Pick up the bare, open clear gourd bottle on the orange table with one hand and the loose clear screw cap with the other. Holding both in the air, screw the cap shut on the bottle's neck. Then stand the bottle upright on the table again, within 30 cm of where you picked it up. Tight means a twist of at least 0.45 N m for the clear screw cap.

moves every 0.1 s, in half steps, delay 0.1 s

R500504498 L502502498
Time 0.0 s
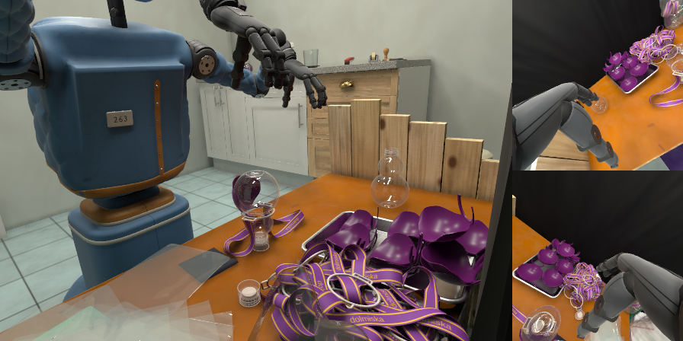C516 R498504399500600500572500431096t517487622i529606624m506607625r482607621e417458369 L530524491500600500428500569096t517513622i529394623m506393625r482393621e499512575

R498516488500506500500t500506502i499494501m500494500r501494500 L512510498492494501500
R494536477500514500500t500511502i499489501m500488500r501488500 L530522499478482502500
R490556465500522500500t500512501i499489501m500488500r501488500 L546532498466472504500
R486572456500528500500t500512500i499488500m500488500r501489500 L553538499458468503500
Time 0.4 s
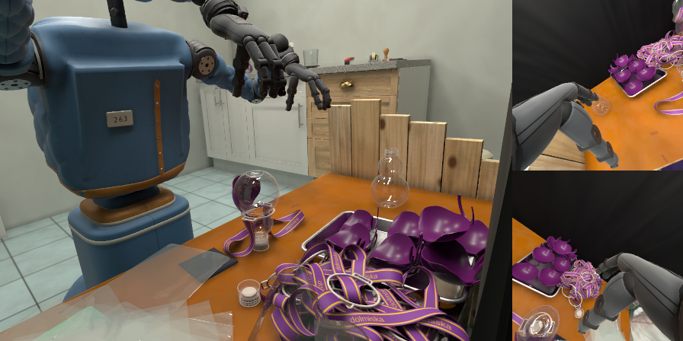C516 R497509396500600500567500426086t517495624i528597625m506598625r483598621e417459368 L534527491499599488422507562096t517513622i529394623m506393625r482393621e495517575

R485578452500532500500t500509500i500495500m500495500r500495500 L550542497456466504500
R483580450502534500500t500504500i500496500m500495500r500495500 L546542498456464504500
R483582450500534500500t500504500m500499500r500496500 L544542498454462504500
R483584448500534500500t500510500i500495500m500497500 L542544497454462504500
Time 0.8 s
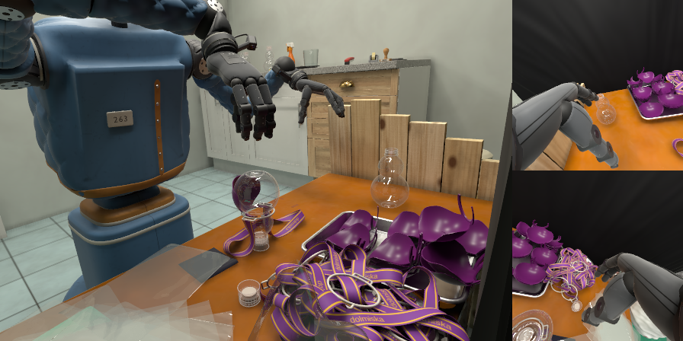C516 R493526386500600500547500412068t517505624i527589625m506590625r484590621e416467365 L545535490503590456408520534096t517513622i529394623m506393625r482393621e481535572

R485582450500532500500t500501500i500499500m500499500 L542544497454464504500
R485582450500532500500t500508500i500495500m500496500 L542544497454464504500
R486582456500530500500t500496500i500501500m500498500 L542544495456464504500
R487584464500526500500i500501500m500499500 L542546495456464504500
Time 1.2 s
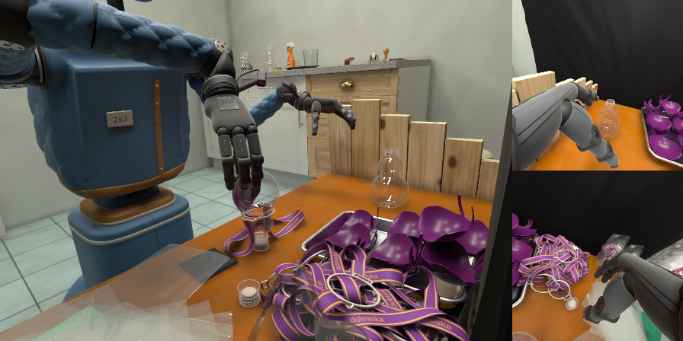C516 R489544375500600500523500403058t517512624i527585625m506587625r484587621e417477363 L555544489516570430403522499096t517513622i529394623m506393625r482393621e467551560

R491582473500520500500i500502500 L542546495454462504500
R495578481500516500500 L542544495456462504500e455538417
R495572485500512500500 L539542493458466503500e471522438
R496564489500510500500 L537542493460468503500e481516449
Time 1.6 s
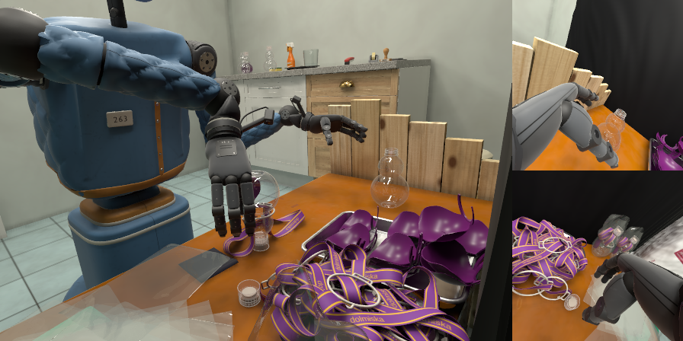C516 R487561370500600500509500400063t517507624i527587625m506587625r484587621e418487364 L565553487536544418407513466096t517513622i529394623m506393625r482393621e456562541

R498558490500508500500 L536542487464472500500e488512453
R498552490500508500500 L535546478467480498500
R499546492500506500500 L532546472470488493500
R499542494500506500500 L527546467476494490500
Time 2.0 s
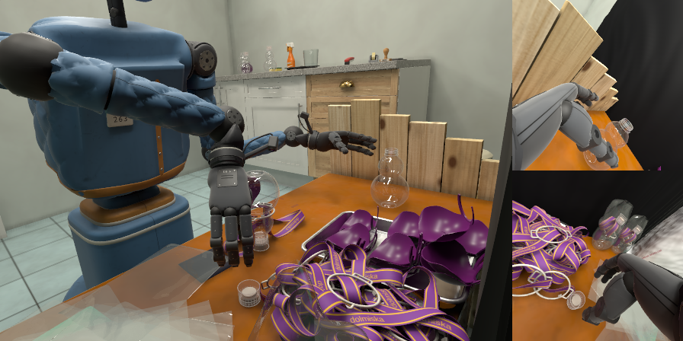C516 R486573368500600500502500400063t517507624i527587625m506587625r484587621e419495365 L573561484551520416414501448096t517513622i529394623m506393625r482393621e454565530

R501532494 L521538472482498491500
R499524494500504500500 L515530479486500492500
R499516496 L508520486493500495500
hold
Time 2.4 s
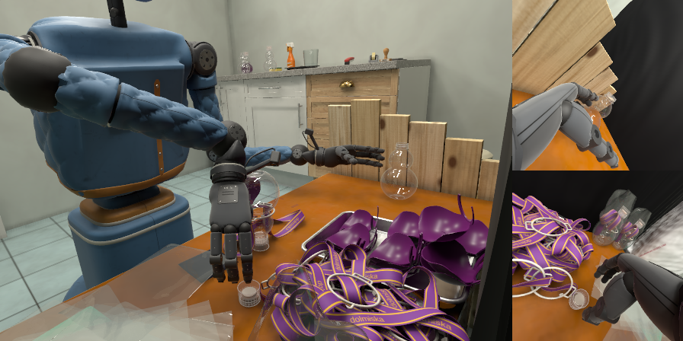C516 R486579367500600500499500400063t517507624i527587625m506587625r484587621e420499367 L577568478553506415415500447096t517513622i529394623m506393625r482393621e458565528

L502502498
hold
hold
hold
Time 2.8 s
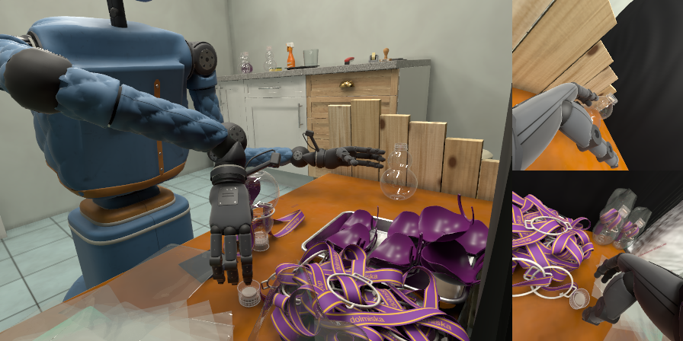C516 R486579367500600500499500400063t517507624i527587625m506587625r484587621e420500367 L577568478553505415415500447096t517513622i529394623m506393625r482393621e459565528

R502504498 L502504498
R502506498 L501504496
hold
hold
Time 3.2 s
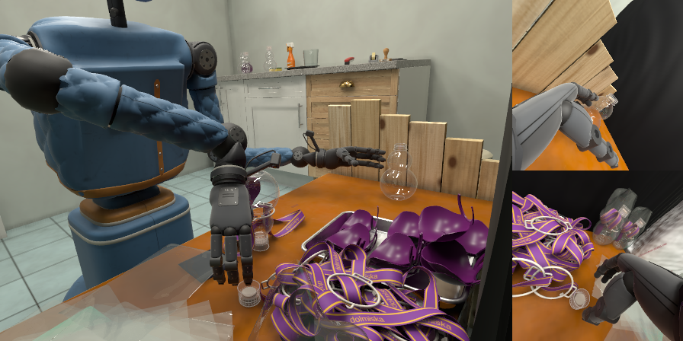C516 R486579367500600500499500400063t517507624i527587625m506587625r484587621e420500367 L577568478553506415415500447096t517513622i529394623m506393625r482393621e459565528

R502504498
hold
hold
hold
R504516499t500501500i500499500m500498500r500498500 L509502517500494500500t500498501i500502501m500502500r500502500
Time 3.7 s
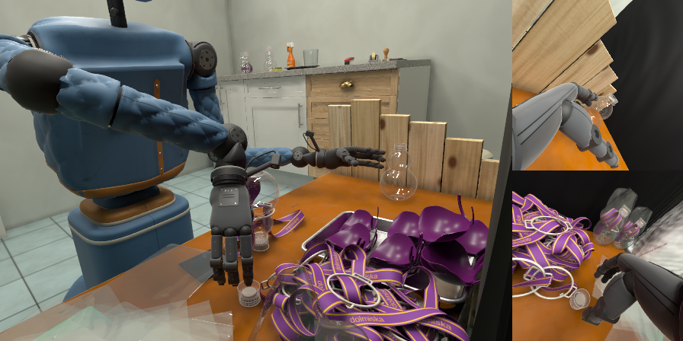C516 R486579367500600500499500400063t517507624i527587625m506587625r484587621e420500367 L577568478553506415415500447096t517513622i529394623m506393625r482393621e459565527

R508528501t500502500m500499500r500496500 L519502537500488498500t500496501i500504501m500505500r500505500
R508534501t500513500i500493500m500496500 L534504541500484498500m500505500
R506534499t500503500i500497500m500497500 L544504533500482500500t500496501i500504501m500505500r500504500
R504534499t500508499i500495499m500496499 L550506505500486500500t500494502i500503501m500501500
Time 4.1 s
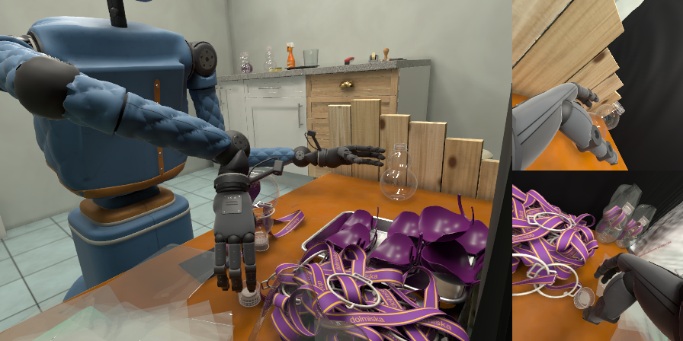C516 R488584367500600500499500400058t517510624i527585625m506585625r484584621e422503369 L582568484559505420420500441095t517509623i529398625m506397625r482397621e460565525

R504530499t500496500i500501500m500499500 L551506479500492500500t500498501i500502500m500502500r500502500
R502526498i500501500 L547504465m500501500
R502524498t500495500 L538504461
R500522500 L530504464
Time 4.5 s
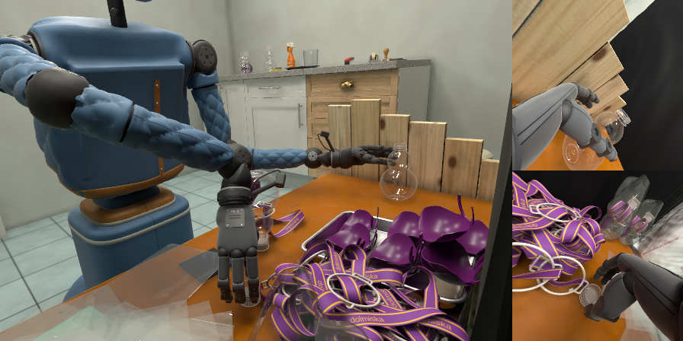C516 R488590367500600500499500400053t517512624i527582625m506583624r484583621e422507372 L592569482565504424424500435089t517506624i528401625m506400625r483400621e469564516

R500518500 L525504469
R502514498 L520504476
R502512498 L513504483
L506504491
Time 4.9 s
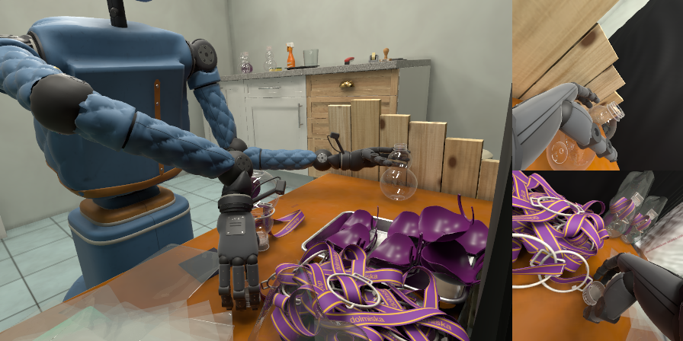C516 R488593367500600500499500400056t517510624i527583625m506583625r484583621e423509373 L598569475565505424424500435090t517506624i528400625m506400625r483400621e475563510

R500506498
L502502498
hold
Rt500503500i500497500m500497500r500497500 Lt500498500i500503500m500503500r500503500
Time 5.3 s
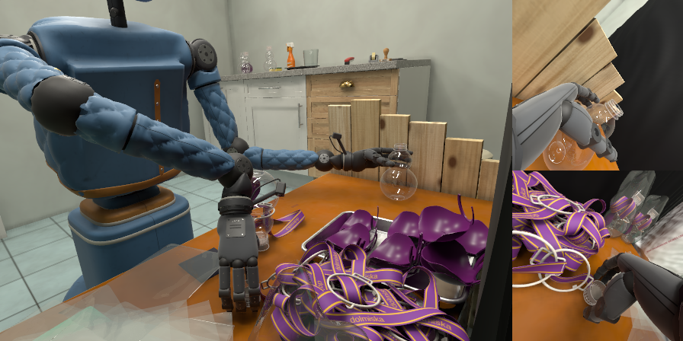C516 R488594367500600500499500400056t517510624i527583625m506583625r484583621e423509373 L599570474565505424424500435090t517506624i528400625m506400625r483400621e476562510

Rt500505500i500495500m500495500r500495500 Lt500496500i499505500m500505500r500505500
Rt500505500m500495500r500495500 Li500505500m500505500r500505500
Rt500504500i500495500m500495500r500495500 Lt500497499i500505500m500505500r500505500
Rt500504500i500495500m500495500r500495500 Lt500497500i500505500m500505500r500505500
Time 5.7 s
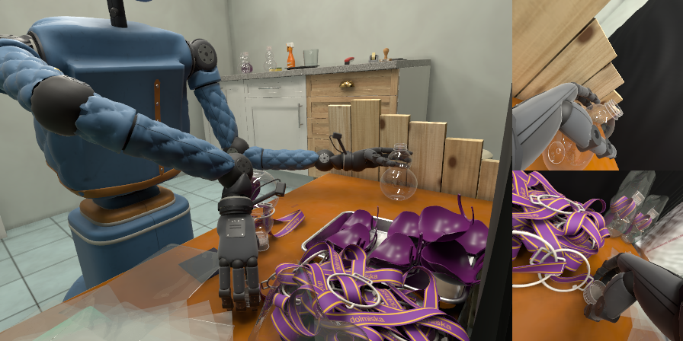C516 R488594367500600500499500400048t517514624i526579625m506578625r485579621e423509373 L599570474565505424424500435082t517503624i528405625m506404624r483404621e476562510

Rt500504500i500495500m500495500r500495500 Lt500496500i500505500m500505500r500505500
Rt500504500i500495500m500495500r500495500 Lt500495500i500505500m500505500r500505500
Rt500504500i500495500m500495500r500495500 Li500505500m500505500r500505500
Rt500504500i500495500m500495500r500495500 Lt500496500i500505500m500505500r500505500
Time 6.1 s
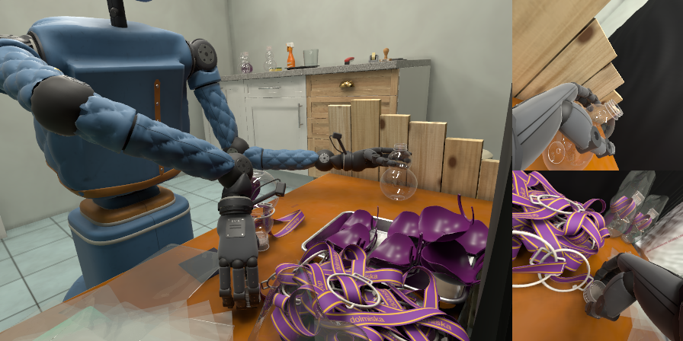C516 R488594367500600500499500400037t517519624i526573625m506572625r485573621e423509373 L599570474565505424424500435071t517498624i527411625m506410624r484410621e476562510

Rt499500500i499495500m500495500r500495500 Lt499496500i500505500m500505500r500505500
Rt501513498i500494499m500497499r500495500 Lt499496500i500505500m500505500r500505500
Rt502527492i499488496m500494497 Lt500501500i500505500m500505500r500499500
Rt504538487i499482494m500491496 Lt500494500i500503500m500501500r500501500
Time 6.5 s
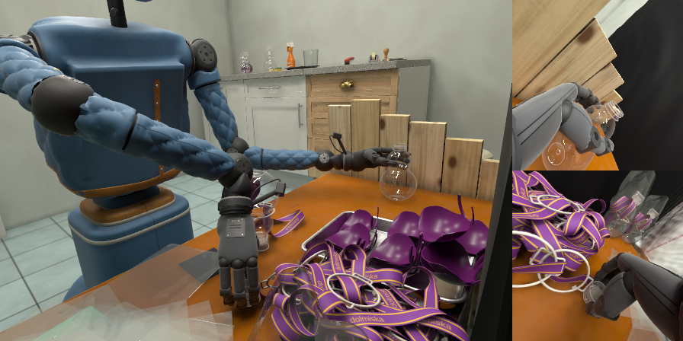C516 R488594367500600500499500400033t517519624i525569625m506569625r486567621e423509373 L599569474565505424424500435062t517495624i527417625m506416625r484416621e476562510

Rt504535488 Lt501478499i499509499m500504499r500502500
Rt505534488i498478493m500486496r500497500 Lt502463495i499516498m500507499r500505500
Lt502462493i499519497m500510498r500505500
R502500500m500486495r500498500 L500500498t502462492i498522496m500513497r500506500
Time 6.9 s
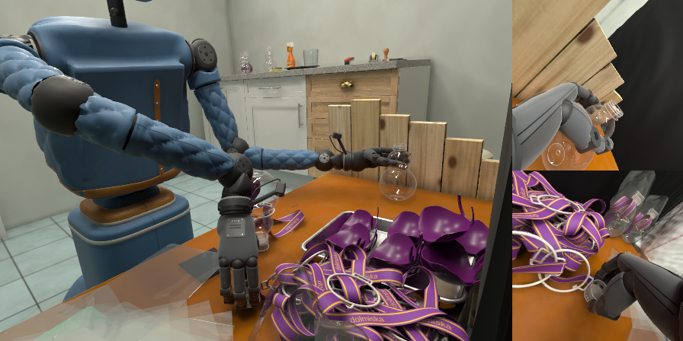C516 R488594367500600500499500400030t515523623i526570625m506570625r486565621e423509373 L599569474565505424424500435059t517493624i527418625m506416624r484416621e476562510

R502476500 L500486498i498523496m500515497
R502446498502498500500 L499464496r500506499
R499414496503490495500 L488442490502502498500
R500392498506478489500 L472432479506506497500
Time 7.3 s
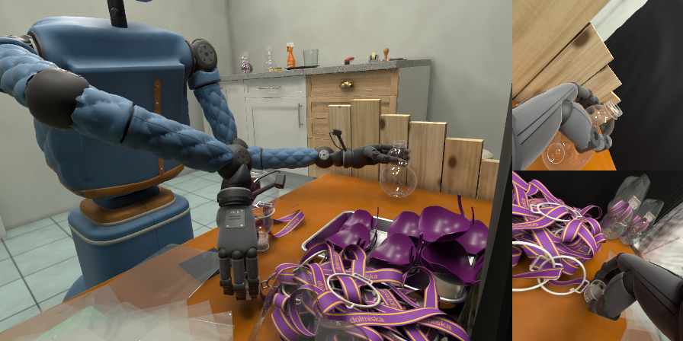C516 R488588367500600500499500400030t515523623i526570625m506570625r486563621e422505371 L599565474565505424424500435054t517489624i527420625m506418624r484419621e475562507

R497380496509468482500 L456430469509508494500
R498378498510458478500 L446434459511510492500e459510495
R495380509508450474500 L439436454510512490500e464510515
R492382524505446471500t507534487 L437440452510514490500e467510522
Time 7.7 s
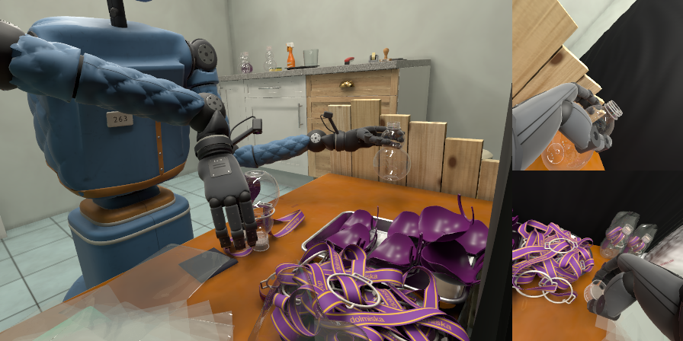C516 R488561367512599507523504403030t515523623i526570625m506570625r486563621e410488357 L590550468560507421420507440053t517489624i527420625m506418624r484420621e467564503

R487388541500440467500 L432448449511514492500e468508526
R486396555494436465500 L429460446513514492500e469508530
R485400562493436463500 L425472444512516490500e467506530
R484400560493434461500 L423482443512516490500e465506533
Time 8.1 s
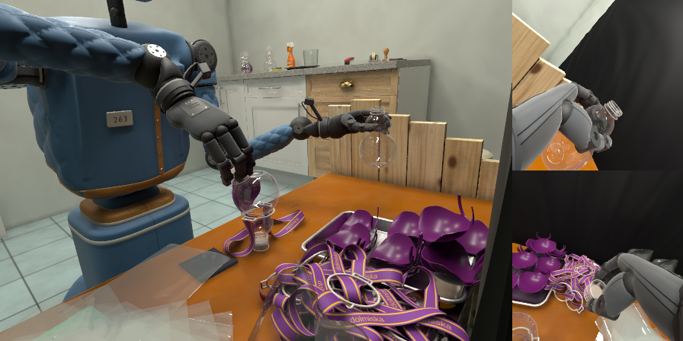C516 R486535376531594516563492423030t517523623i526570625m506570625r486563621e390477348 L574538457553510416416517449053t517489624i527420625m506418624r484420621e460566507

R486400557493434461500 L420486441510514490500e467504532
R489406555491434463500 L420486441510514490500e470504528
R499428541482436469500 L421486443513516492500e474502525
R511454527475436472500 L421488443513516492500e477500520
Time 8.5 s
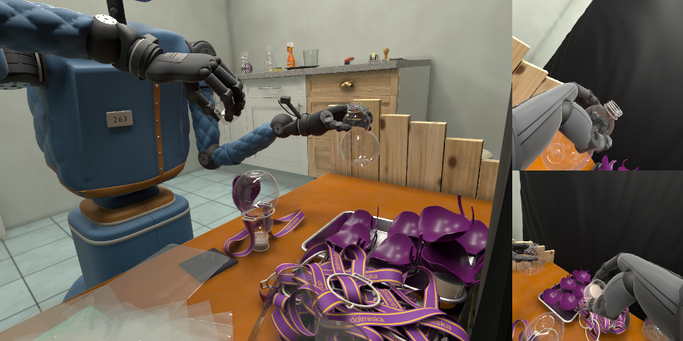C516 R483515389545585527585468457030t517523623i526570625m506570625r486563621e374472345 L558534446546514412413527459053t517489624i527420625m506418624r484420621e453566512

R519470517469436475500 L422486441512514490500e483500519
R522476512465438474500 L422488441512514490500e496500525
R522474510465438474500 L423486443511516492500e510500531
R520478511465438476500e545430539 L421486443513516492500e521500529
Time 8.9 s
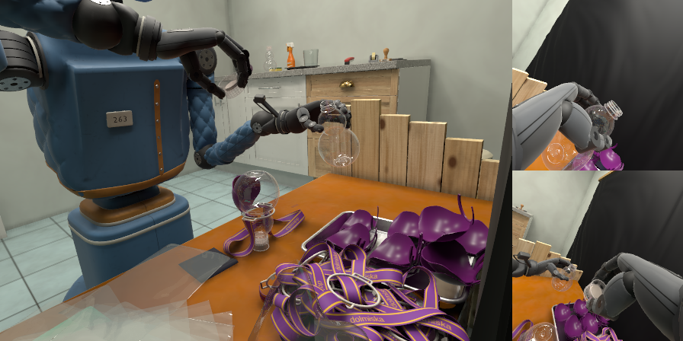C516 R486504395548582532582445516030t517523623i526570625m506570625r486563621e375459349 L538530431536520409412538473053t517489624i527420625m506418624r484420621e450567515

R521484513465438476500 L423486443512514490500e533498525
R519496513465438476500 L425486442510514490500e544496519
R521512513465440476500 L430488448511514492500t504465492m500513498r500505500e546496510
R521528513468444477500 L437490454511512494500e547496502
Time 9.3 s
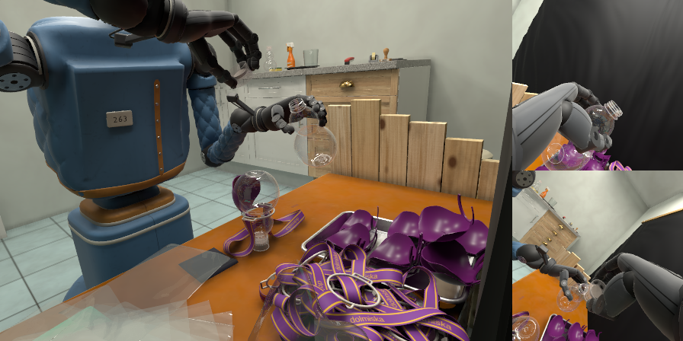C516 R490500398548581532551444565030t517523623i526570625m506570625r486563621e388449356 L520526419528526408412546486053t517489624i527420625m506418624r484420621e457566519

R518530511472452481500 L451492462509510494500e544496496
R514524510479460483500e547498526 L460492471505508495500e538494495
R511518506484472489500 L469496477504506497500e528494495
R509512505489482494500 L481498485504506497500e520496496
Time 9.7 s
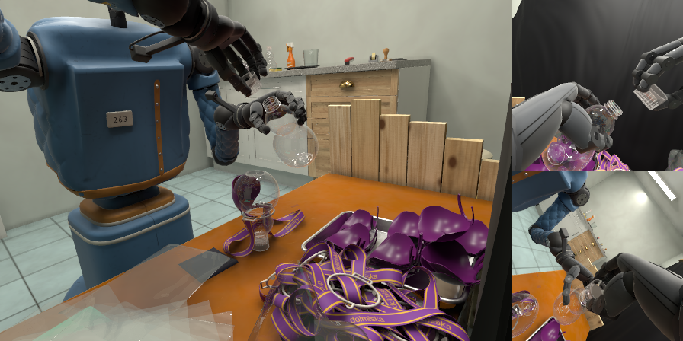C516 R493505400548581533514456589030t517523623i526570625m506570625r486563621e401452360 L508524410523530408414551495053t518489624i527420625m506418625r484420621e466565518

R504508501495492497500 L492502491e512498500
Rt504533488i498477493 Le504500501
R502502498500500500500
hold
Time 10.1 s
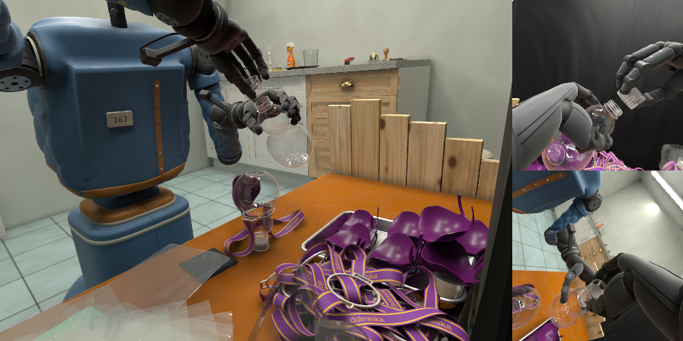C516 R494506401549581533505460592030t517523623i526570625m506570625r486563621e404452362 L505524408521532408414552498053t518489624i527420625m506418625r485421621e469565517

hold
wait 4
Lt501465492i499521496r500505499
hold
hold
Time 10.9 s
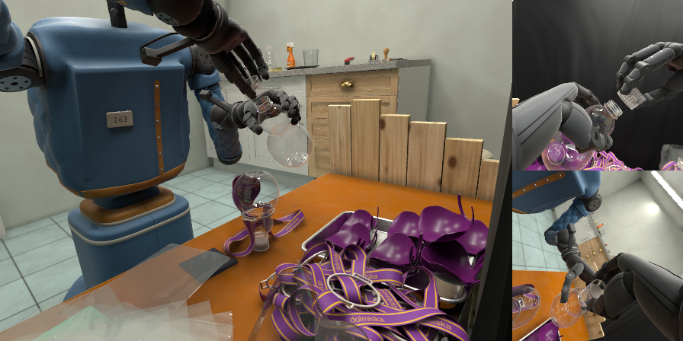C516 R494506401548581533505460592030t517523623i526570625m506570625r486563621e404452362 L505523409521532407414552498053t517489624i527420625m506418625r485421621e469565517

R506506499505496503500
R510510500507492507500
R511516502
R511516504
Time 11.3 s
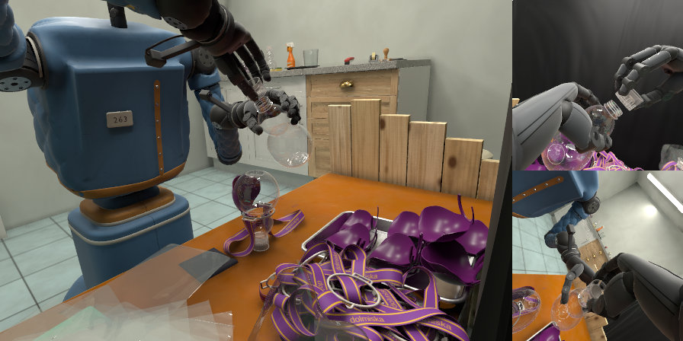C516 R496507401545582537503458591030t517523623i526570625m506570625r486563621e407454363 L505524408521532407414552498053t517489624i527420625m506418625r485421621e469565517

R509514505
R507514505
R507512503
R506512501
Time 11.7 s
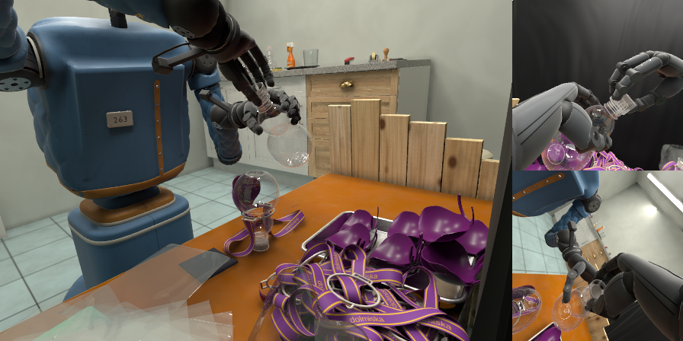C516 R497510403545582537503458591030t517523623i526570625m506570625r486563621e409456363 L505523408521532407414552498053t517489624i527420625m506418625r485421621e469565517

R506510501
R504508501
R504506499
hold
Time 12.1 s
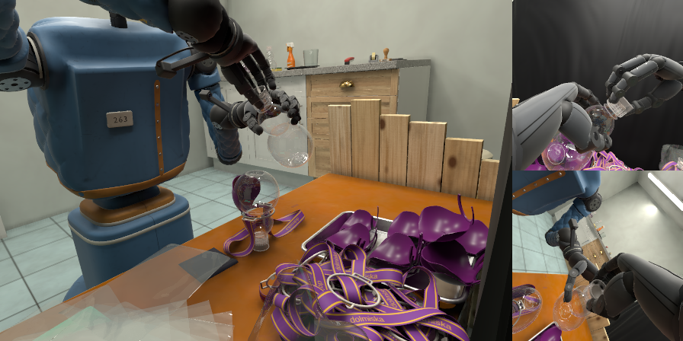C516 R498511403545582537503458591030t517523623i526570625m506570625r486563621e410457363 L505523409521532408414552498053t517489624i527421625m506418625r485421621e469565517

hold
R502504498512518508500
R502504498524540518500
R502504498535562526500
R502504500542576531500
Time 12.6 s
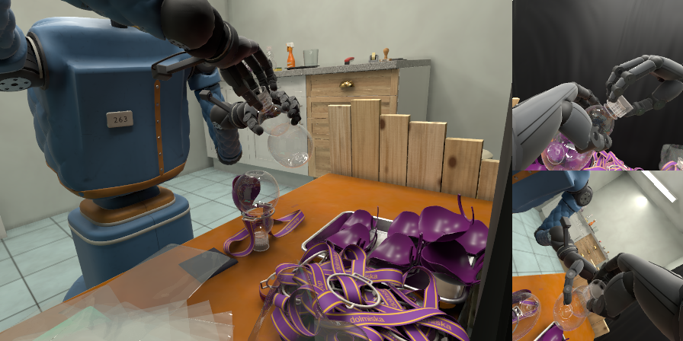C516 R498511403545581537519451585030t517523623i526570625m506570625r486563621e406457361 L505524408521532407414551498053t516489624i527421625m506418625r485421621e469565517

R500504500542578533500
R502504500542574531500
R502506500537566528500
R500508498529556525500
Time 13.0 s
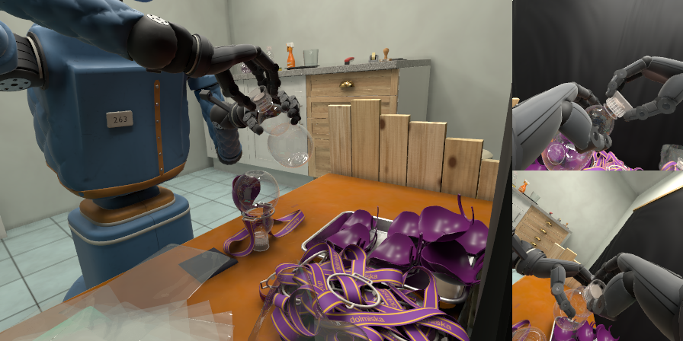C516 R498511404547580537570441540030t516523623i526570625m506570625r486563621e393461353 L505523409521532407414552498053t516489623i527420625m506418625r485421621e469565517

R500506498526550522500e475602474
R501506496529554523500 Lt504465492i499520496m500513497r499504500
R504504497535564526500
R504504497540574529500e532540510
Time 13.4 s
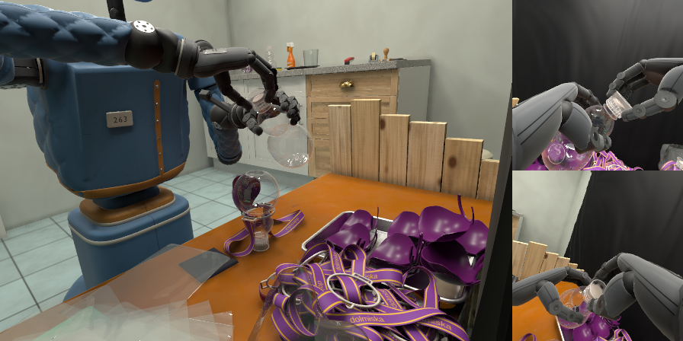C516 R497512404547581536587451495030t516523623i526570625m506570625r486563621e388481347 L505524408521532407414552498053t516489623i526421625m506418625r485421621e469565517

R504504499542580533500e552496519 Lt505464492i499520496r499504500
R504504501545584535500 Li499520496r499504499
R504506501547586536500 L504504499i499520496r499504499
R504506501547586536500e581474544 Lt504464492i499519496r499504500
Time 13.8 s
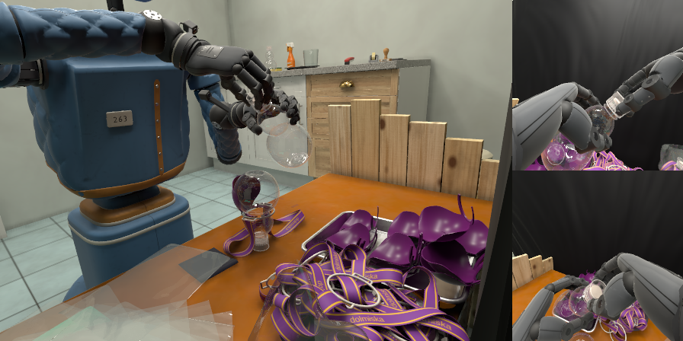C516 R497511404549580534573484434030t516524623i526570625m506570625r486563621e398485351 L505523408521532407414552498053t517489623i526421625m506419624r485422621e469564517

R504504501545584539500 Li499519496r499503500
R504504501545584539500 Li499519496r499503500
R504504501547584538500t506533488i498477492m500486495e558448553 Li499519496r499504500
R504504501547586538500e543426549 Li499519496r499504500
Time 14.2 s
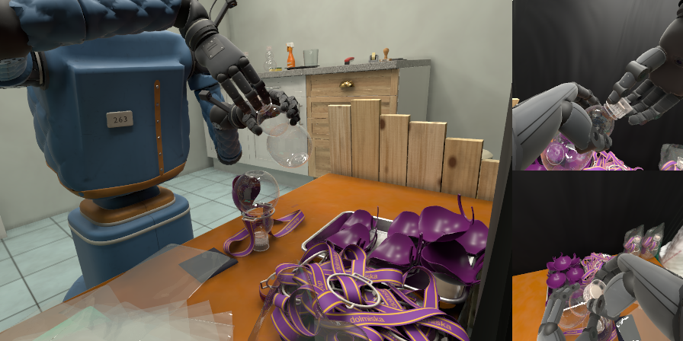C516 R497512404548582532517528405030t517523623i526570625m506570625r486563621e415481361 L505524408521532408415552498053t517490623i526421624m506419624r485422621e469565517

R504502501545586537500e535434549 Li499519496r499504499
R504504499547584536500e532460543 Li499519496r499504499
R504502499547584536500e525476536 Li499519496r499504499
R504504497547584536500 Li499519496r499503500
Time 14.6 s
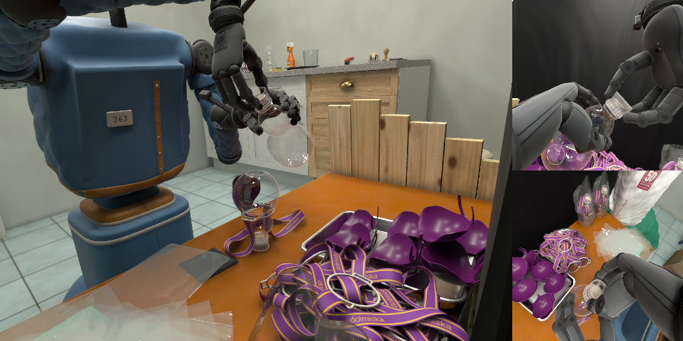C516 R498512404546583531449553433030t518523623i526570625m506569625r486563621e423469371 L505523409521532408415552498053t517489623i526421624m506419624r485422621e469564517

R504502499549584536500 Li499519496r499503500
R504504497549584536500 Li499519496r499503500
R504504497547584534500 Li499519496r499504500
R504504497547584534500 Li499519496r499504500
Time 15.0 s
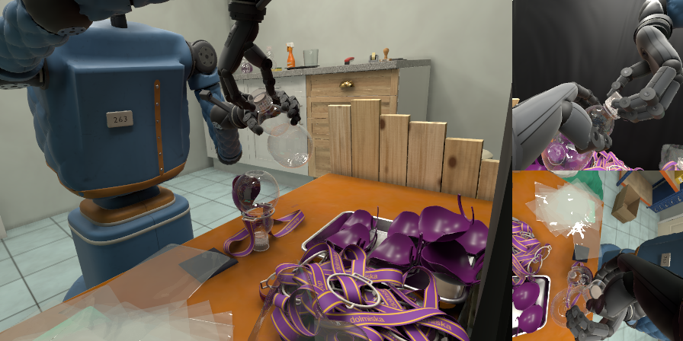C516 R498512404543584533411546500030t518523623i526570625m506569625r486563621e429472376 L505524409521532408414552498053t517489623i526421624m506419624r485422621e469565517

R503504495547584534500 Li499519496r499504499
R503504495547584536500 Li499519496r499504499
R501504496547584536500e454538445 Li499520496r499504499
R501506496547584536500 Li499520496r499503500
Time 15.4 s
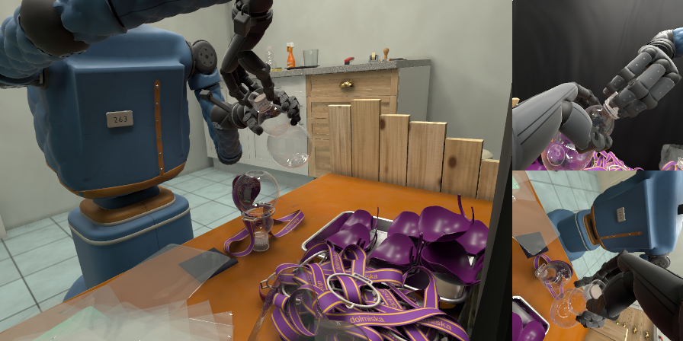C516 R498512404543583535426510566030t518523623i526570625m506569625r486563621e427481372 L505524409521532407414552498053t517489623i526421624m506419624r485422621e469565517

R501506496547586536500 Li499520496r499503500
R501506496547586534500 Li499519496r499503500
R500504498547584534500 Li499520496r499504500
R500506498547584536500 Li499520496r499504500
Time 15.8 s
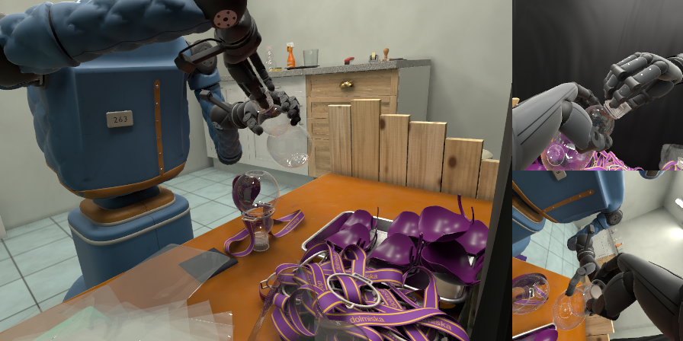C516 R498512403544582536484468593030t518523623i526570625m506569625r486563621e412490359 L505524408521532408414552498053t518489623i526421624m506419624r485422621e469565517

R500506498547586536500 Li499520496r499504499
R500506498547584534500 Li499519496r499504499
R500504500539570528500 Li499519496r499504499
R500504502532556523500 Li499519496r499503500
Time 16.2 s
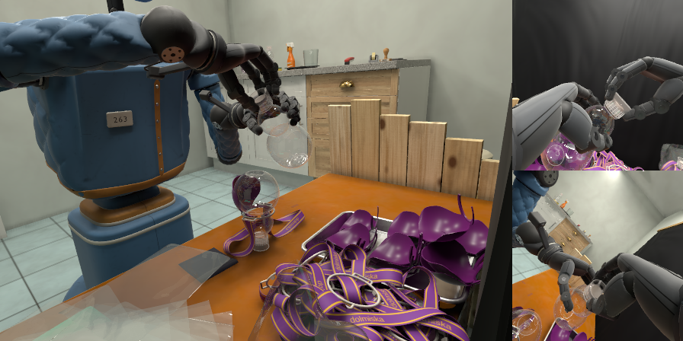C516 R498512403545581537550443565030t518523623i526570625m506569625r486563621e394491349 L505524408521532408414552498053t518489623i526421624m506419624r485422621e469565517

R502504502528550521500 Li499519496r499503500
R500504502528550521500 Li499519496r498503500
R500504502530552521500e513350540 Li499519496r498504499
R502504498528554521500 Li499519496r498504499
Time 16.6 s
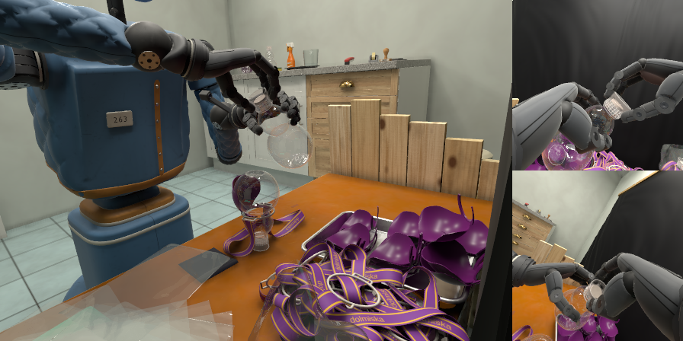C516 R498512404547580537579443524030t517523623i526570625m506570625r486563621e391469349 L505524408521532407415552498053t517489623i526421624m506419624r485422621e469565517

R503506495524550522500e523404551 Li499519496r498504499
R503504495522542518500 Li499519497r498504500
R501506496519536515500e516456534 Li499519497r498503500
R502506498517530513500e511466527 Li500519497r498503500
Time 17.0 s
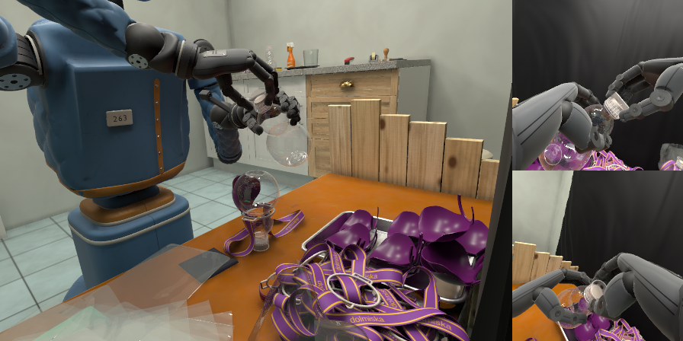C516 R498512404548580536588455483030t514523623i526569625m506570625r486563621e395449359 L505524408520532407414552499051t517488623i526422624m506419624r485422621e469564518

R502504500512524512500e507480517 Li500519496r498504500
R502502500510518508500t512533489m500484494 Li500519496r498504500
R502504498507514507500 Li500519496r498504500
R502504498507512505500 Li500519496r498504500
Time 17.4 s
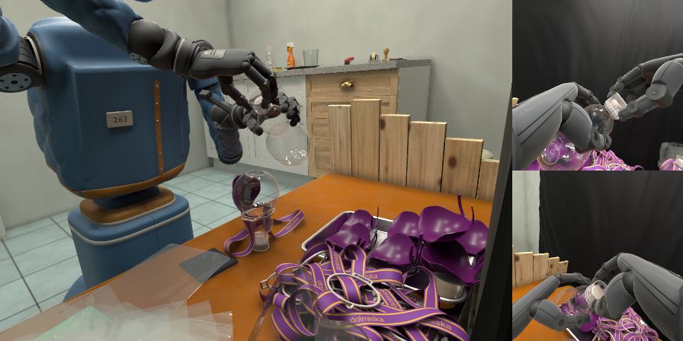C516 R498512404548580535586464464030t511524623i525569624m506571625r486563621e397445362 L505524408520533408414551500051t517488623i526422625m506419624r485422621e470564517

R500504498505508503500e501496504 Li500519496r498504499
Rt514534489 Li500519496r498504499
L502500502498496500500i500518496r498504499
Rt515534488 Li500518496r498504500
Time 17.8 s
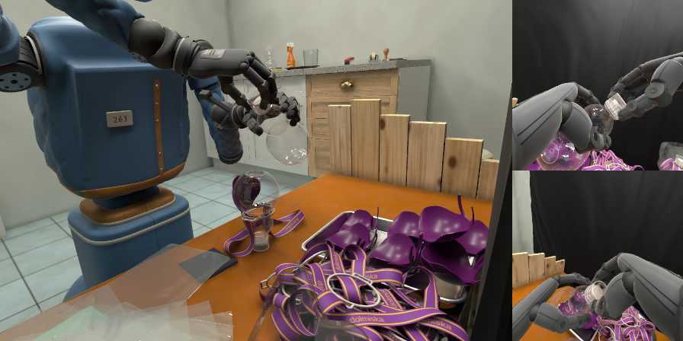C516 R498512404548580535585466460030t512523623i525568624m506571625r486563621e397444363 L505524408520533408414552500051t516488623i526422625m506420624r485422621e470564518

Rt513530491i498482494m500486495 Li500518496r498504500
Rt505513498i499492498m500494498 Li500518496r498504500
R502502498t499500500i500501500m500501500e496498499 Lt506466493i500518496r498504500
Rt500499500r500501500e495504495 Li500518496r498504500
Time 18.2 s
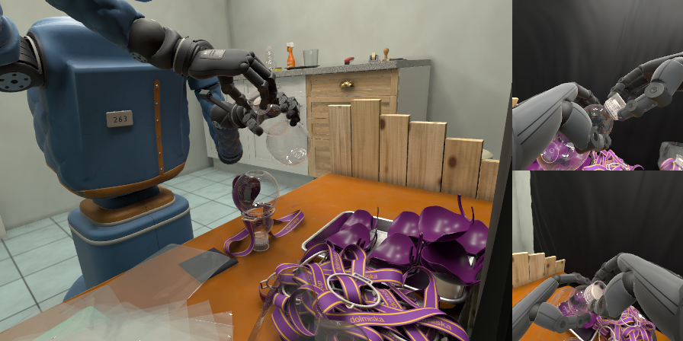C516 R498512404548581535585466460031t512523623i525569624m506571625r486563621e397445363 L505524408520533408414551500051t516488623i526422625m506420624r485422621e470564517

R501502496t501499500i500502500m500502500r500503500 L504502501i500518496r498504500
R499500496t501498500i500502500m500501500r500504500e491502494 L512510508496496501500i500518496r498504499
R497496494t501495500i500503500m500504500r499506500e486504490 L526518518494494503500i500518496r498504499
R493488493t502491500i501508500m500508500r499514500e480502489 L546524532491490508500i500518496m500510498r498503499
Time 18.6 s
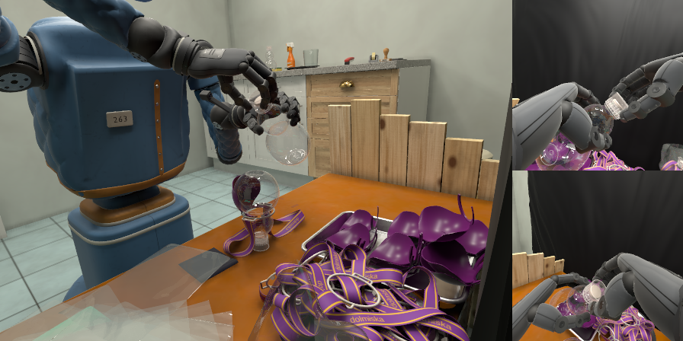C516 R498512403548581535585467459036t512521623i526574625m506574626r486565621e397446361 L506524409521531408414552498050t518488623i526423625m506420624r485423621e469564518

R488480490t503488500i501512499m500512499r499513500e472498489 L569526547486486511500t504465492i500517496r498503500
R483470485t503485500i502516499m500515499r499516500e461492489 L581526557482482513500i500518496r498502500
R480468481t502488500i501511500m500512499r499515500e456482494 L595528564478476516500t502466492i500518496r498503500
R478462478t502492500m500506500r499512500e450482493 L599528568477474516500i500519496r498503500
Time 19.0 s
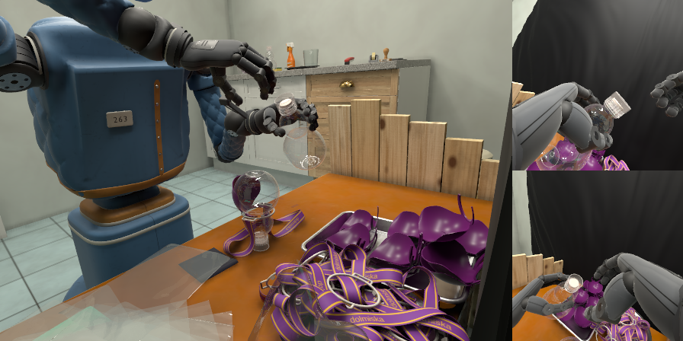C516 R495508401548580534585467458062t515508623i527587625m506586625r484581621e391446359 L519528419528524407412545485050t519488623i526422624m506420624r485424621e466565525

R475462474t501497500m500502500e446486491 L602528569477476516500i500519497r498503500e477500508
R473464472e444488494 L602526569477476516500i500519497r498503499e498498511
R473468474e446488495 L602528569477474516500i500519497m500511498r498504499e510498508
R478476478e455494496 L602528569478474514500i500519496r498504499e508500497
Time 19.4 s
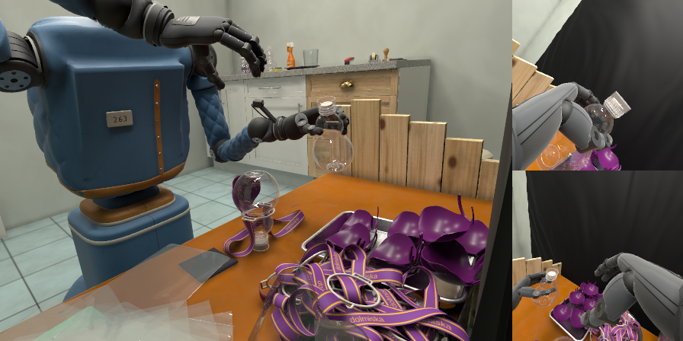C516 R489499396549580535585467458075t516501623i528593625m506593625r483592621e380443357 L542533434543512410412528462050t518487623i526422625m506420624r485424621e462565528

R482482479e462498495 L601528567478476514500t501466493i500519496r498503500e505502485
R489492484e473502495 L597540564480480514500i500519496r498503500e505502481
R494498491e483504495 L592558561486482511500i500519496r498503500e505502481
R497502494e487506494 L587570558489486508500i500518496r498504499
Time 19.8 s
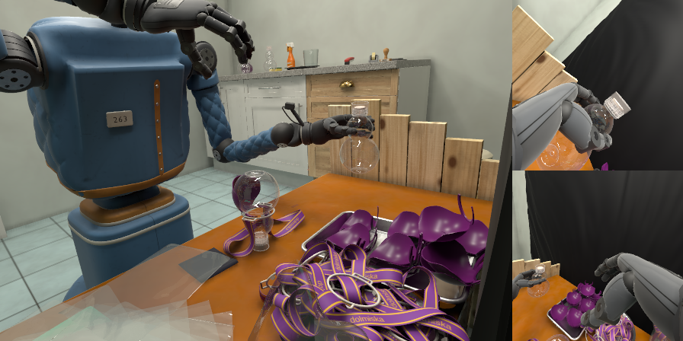C516 R484494392548580535585467458075t516501623i528593625m506593625r483592621e373443356 L565540450557503418418511444050t517488623i526422625m506420624r485423621e465565525

Re491508494 L581578555489488508500i500518496r498504499
R499502496 L565580545493490505500t503466492i500518496r498504499e490504443
L546580530496494503500i500518496r498503499e482504422
L525570514498496502500i500518497r498503499e476500413
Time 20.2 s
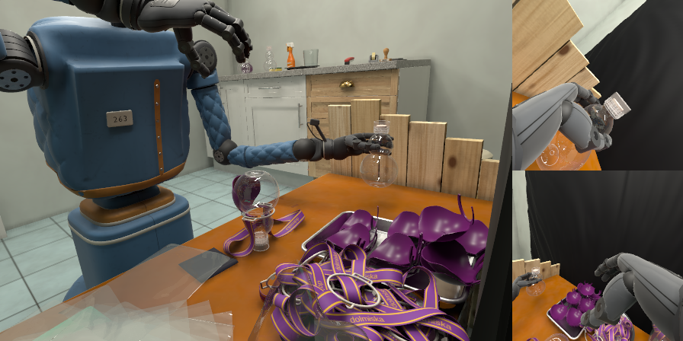C516 R484494391548580535585467459075t516501623i528593625m506593625r483592621e372445354 L582556462564499423423502436050t517488624i526422624m506420624r485423621e466565516

L509558503i500518497r498503500
L500540498i500518497r498503500
L499526496500500502500i500519496r498503500
L502514500i500519496r498504499e496500501
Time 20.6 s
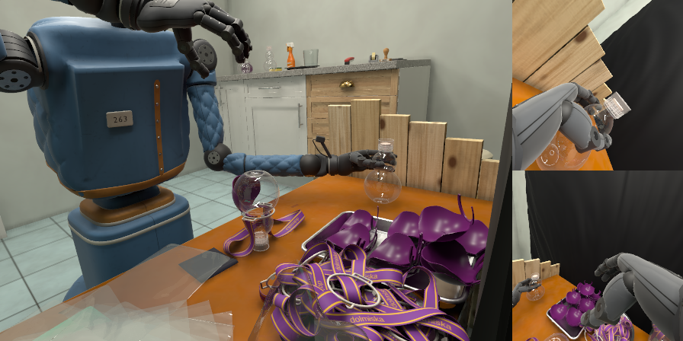C516 R483494391548580535585467458075t516501623i528593625m506593625r483592621e371445354 L585568464565499424424501435050t517487623i526422625m506420624r485423621e461564496

L502510500i500519496r498504499e497502505
Li500519497r498504499e497502505
Li500519497r498503500
Li500519497r498503500
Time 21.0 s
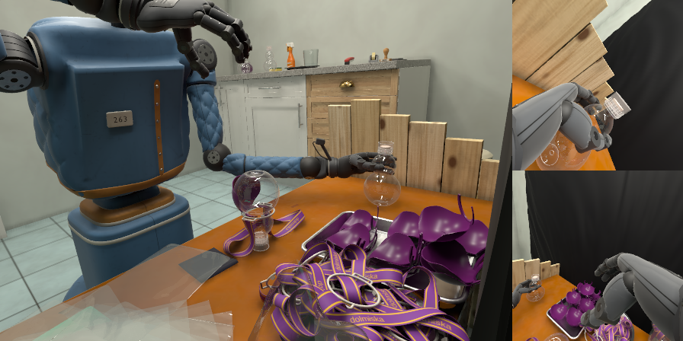C516 R483494391548580535585467458075t516501623i528593625m506593625r483592621e371445354 L585569464564500424424501436050t517487623i526422625m506420624r485423621e462563495

Li500519496r498503500
Lt502471494i500516497m500510498r499503499
Lt501488499i500507499m500504499r499501500e497502505
L500506500500498500500t500501500i500499500m500499500r500499500e495502505
Lt500501500i500499500m500499500
Lt500501500i500499500m500499500r500498500
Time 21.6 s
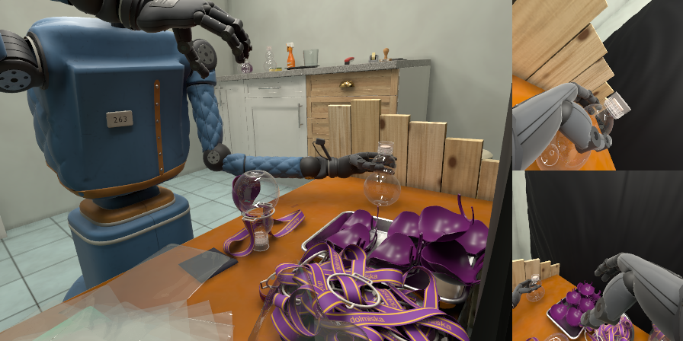C516 R483494391548580535585467458075t516501623i528593625m506593625r483592621e371445354 L585569464565500424424501435053t517489624i526421625m506419624r485422621e461563495

Lt500501500i500498500m500498500r500497500
L500504500t500503500i500496500m500496500r499494500
L495504507t500508500i501490500m500490500r499489500
L487502517500502500500t500513500i501486500m500486500r499485500
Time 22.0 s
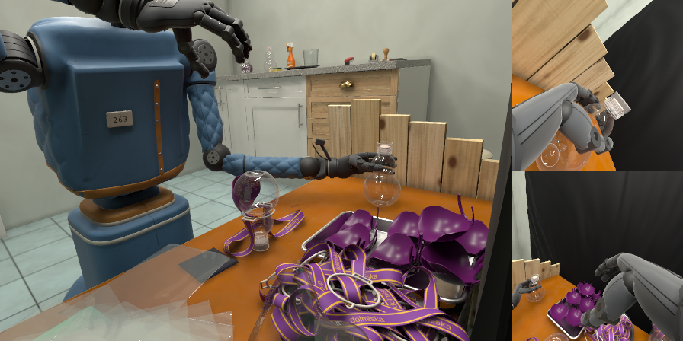C516 R483494391548580535585467458075t516501623i528593625m506593625r483592621e371445354 L585569464565500424424501435059t517492624i527417625m506416624r484419621e461563495

L475500529t500514500i501484500m500484500r499485499
R502502500 L466498539t500514498i501485499m500485500r499487500
L462490547m500491500
L458478550r499494500e458506583
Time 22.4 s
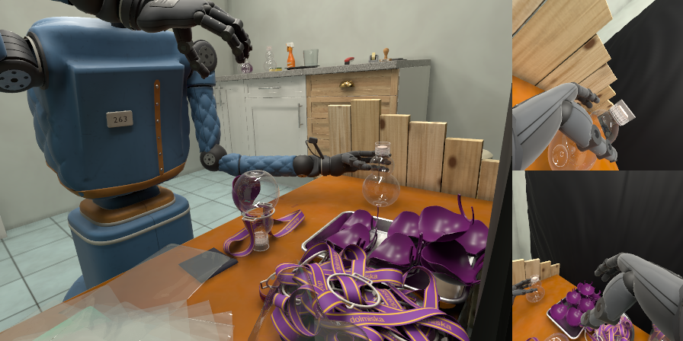C516 R484494391548580535585467458075t516501623i528593625m506593625r483592621e371445354 L579569470565500424424501435095t517508623i529398625m506397625r483400621e456566505

L461472544r500496500e462500574
L469474532i500498499e472496562
L483486519
hold
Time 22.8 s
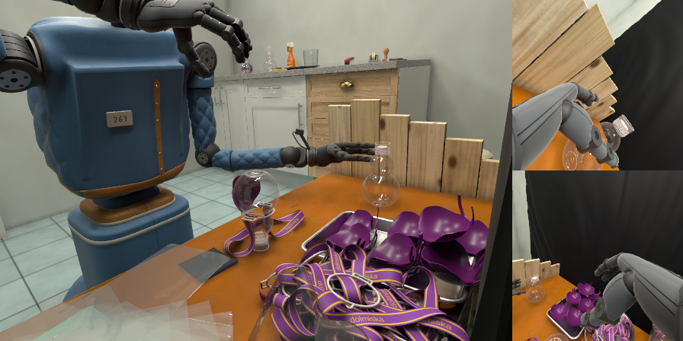C516 R484494391548580535585467458075t516501623i528593625m506593625r483592621e372445354 L571563480565500424424501435096t517513622i529396624m506393625r482394621e449566522

L502502500
hold
hold
hold
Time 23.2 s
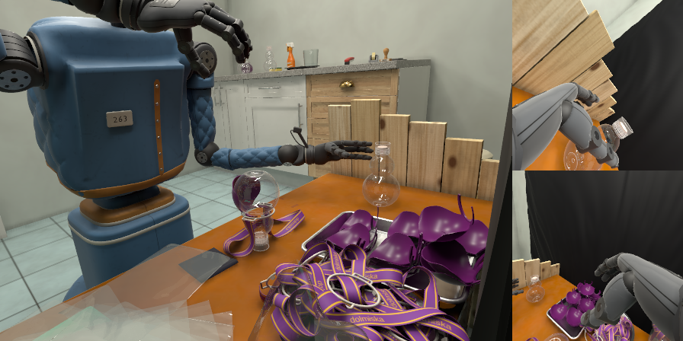C516 R484494391548580535585467458075t516501623i528593625m506593625r483592621e372445354 L570562481565500424424501435096t517513622i529398625m506393625r482393621e449566523

hold
hold
hold
hold
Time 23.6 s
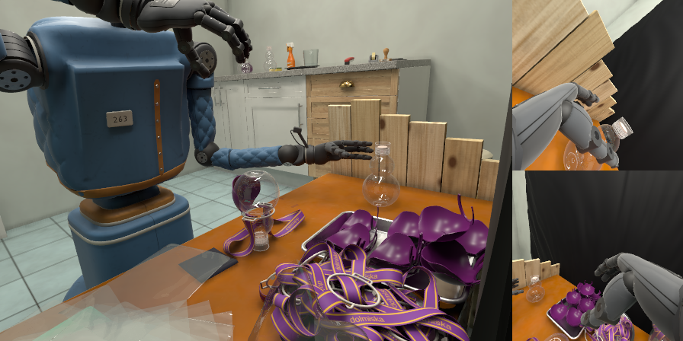C516 R484494391548580535585467458075t516501623i528593625m506593625r483592621e372445354 L570562481565500424424501435096t517513622i529398625m506393625r482393621e449566523

hold
hold
hold
hold
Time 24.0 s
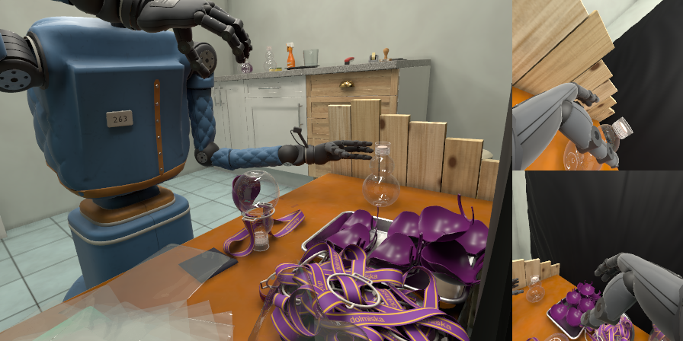C516 R484494391548580535585467458075t516501623i528593625m506593625r483592621e372445354 L570562481565500424424501435096t517513622i529398625m506393625r482393621e449566523

done
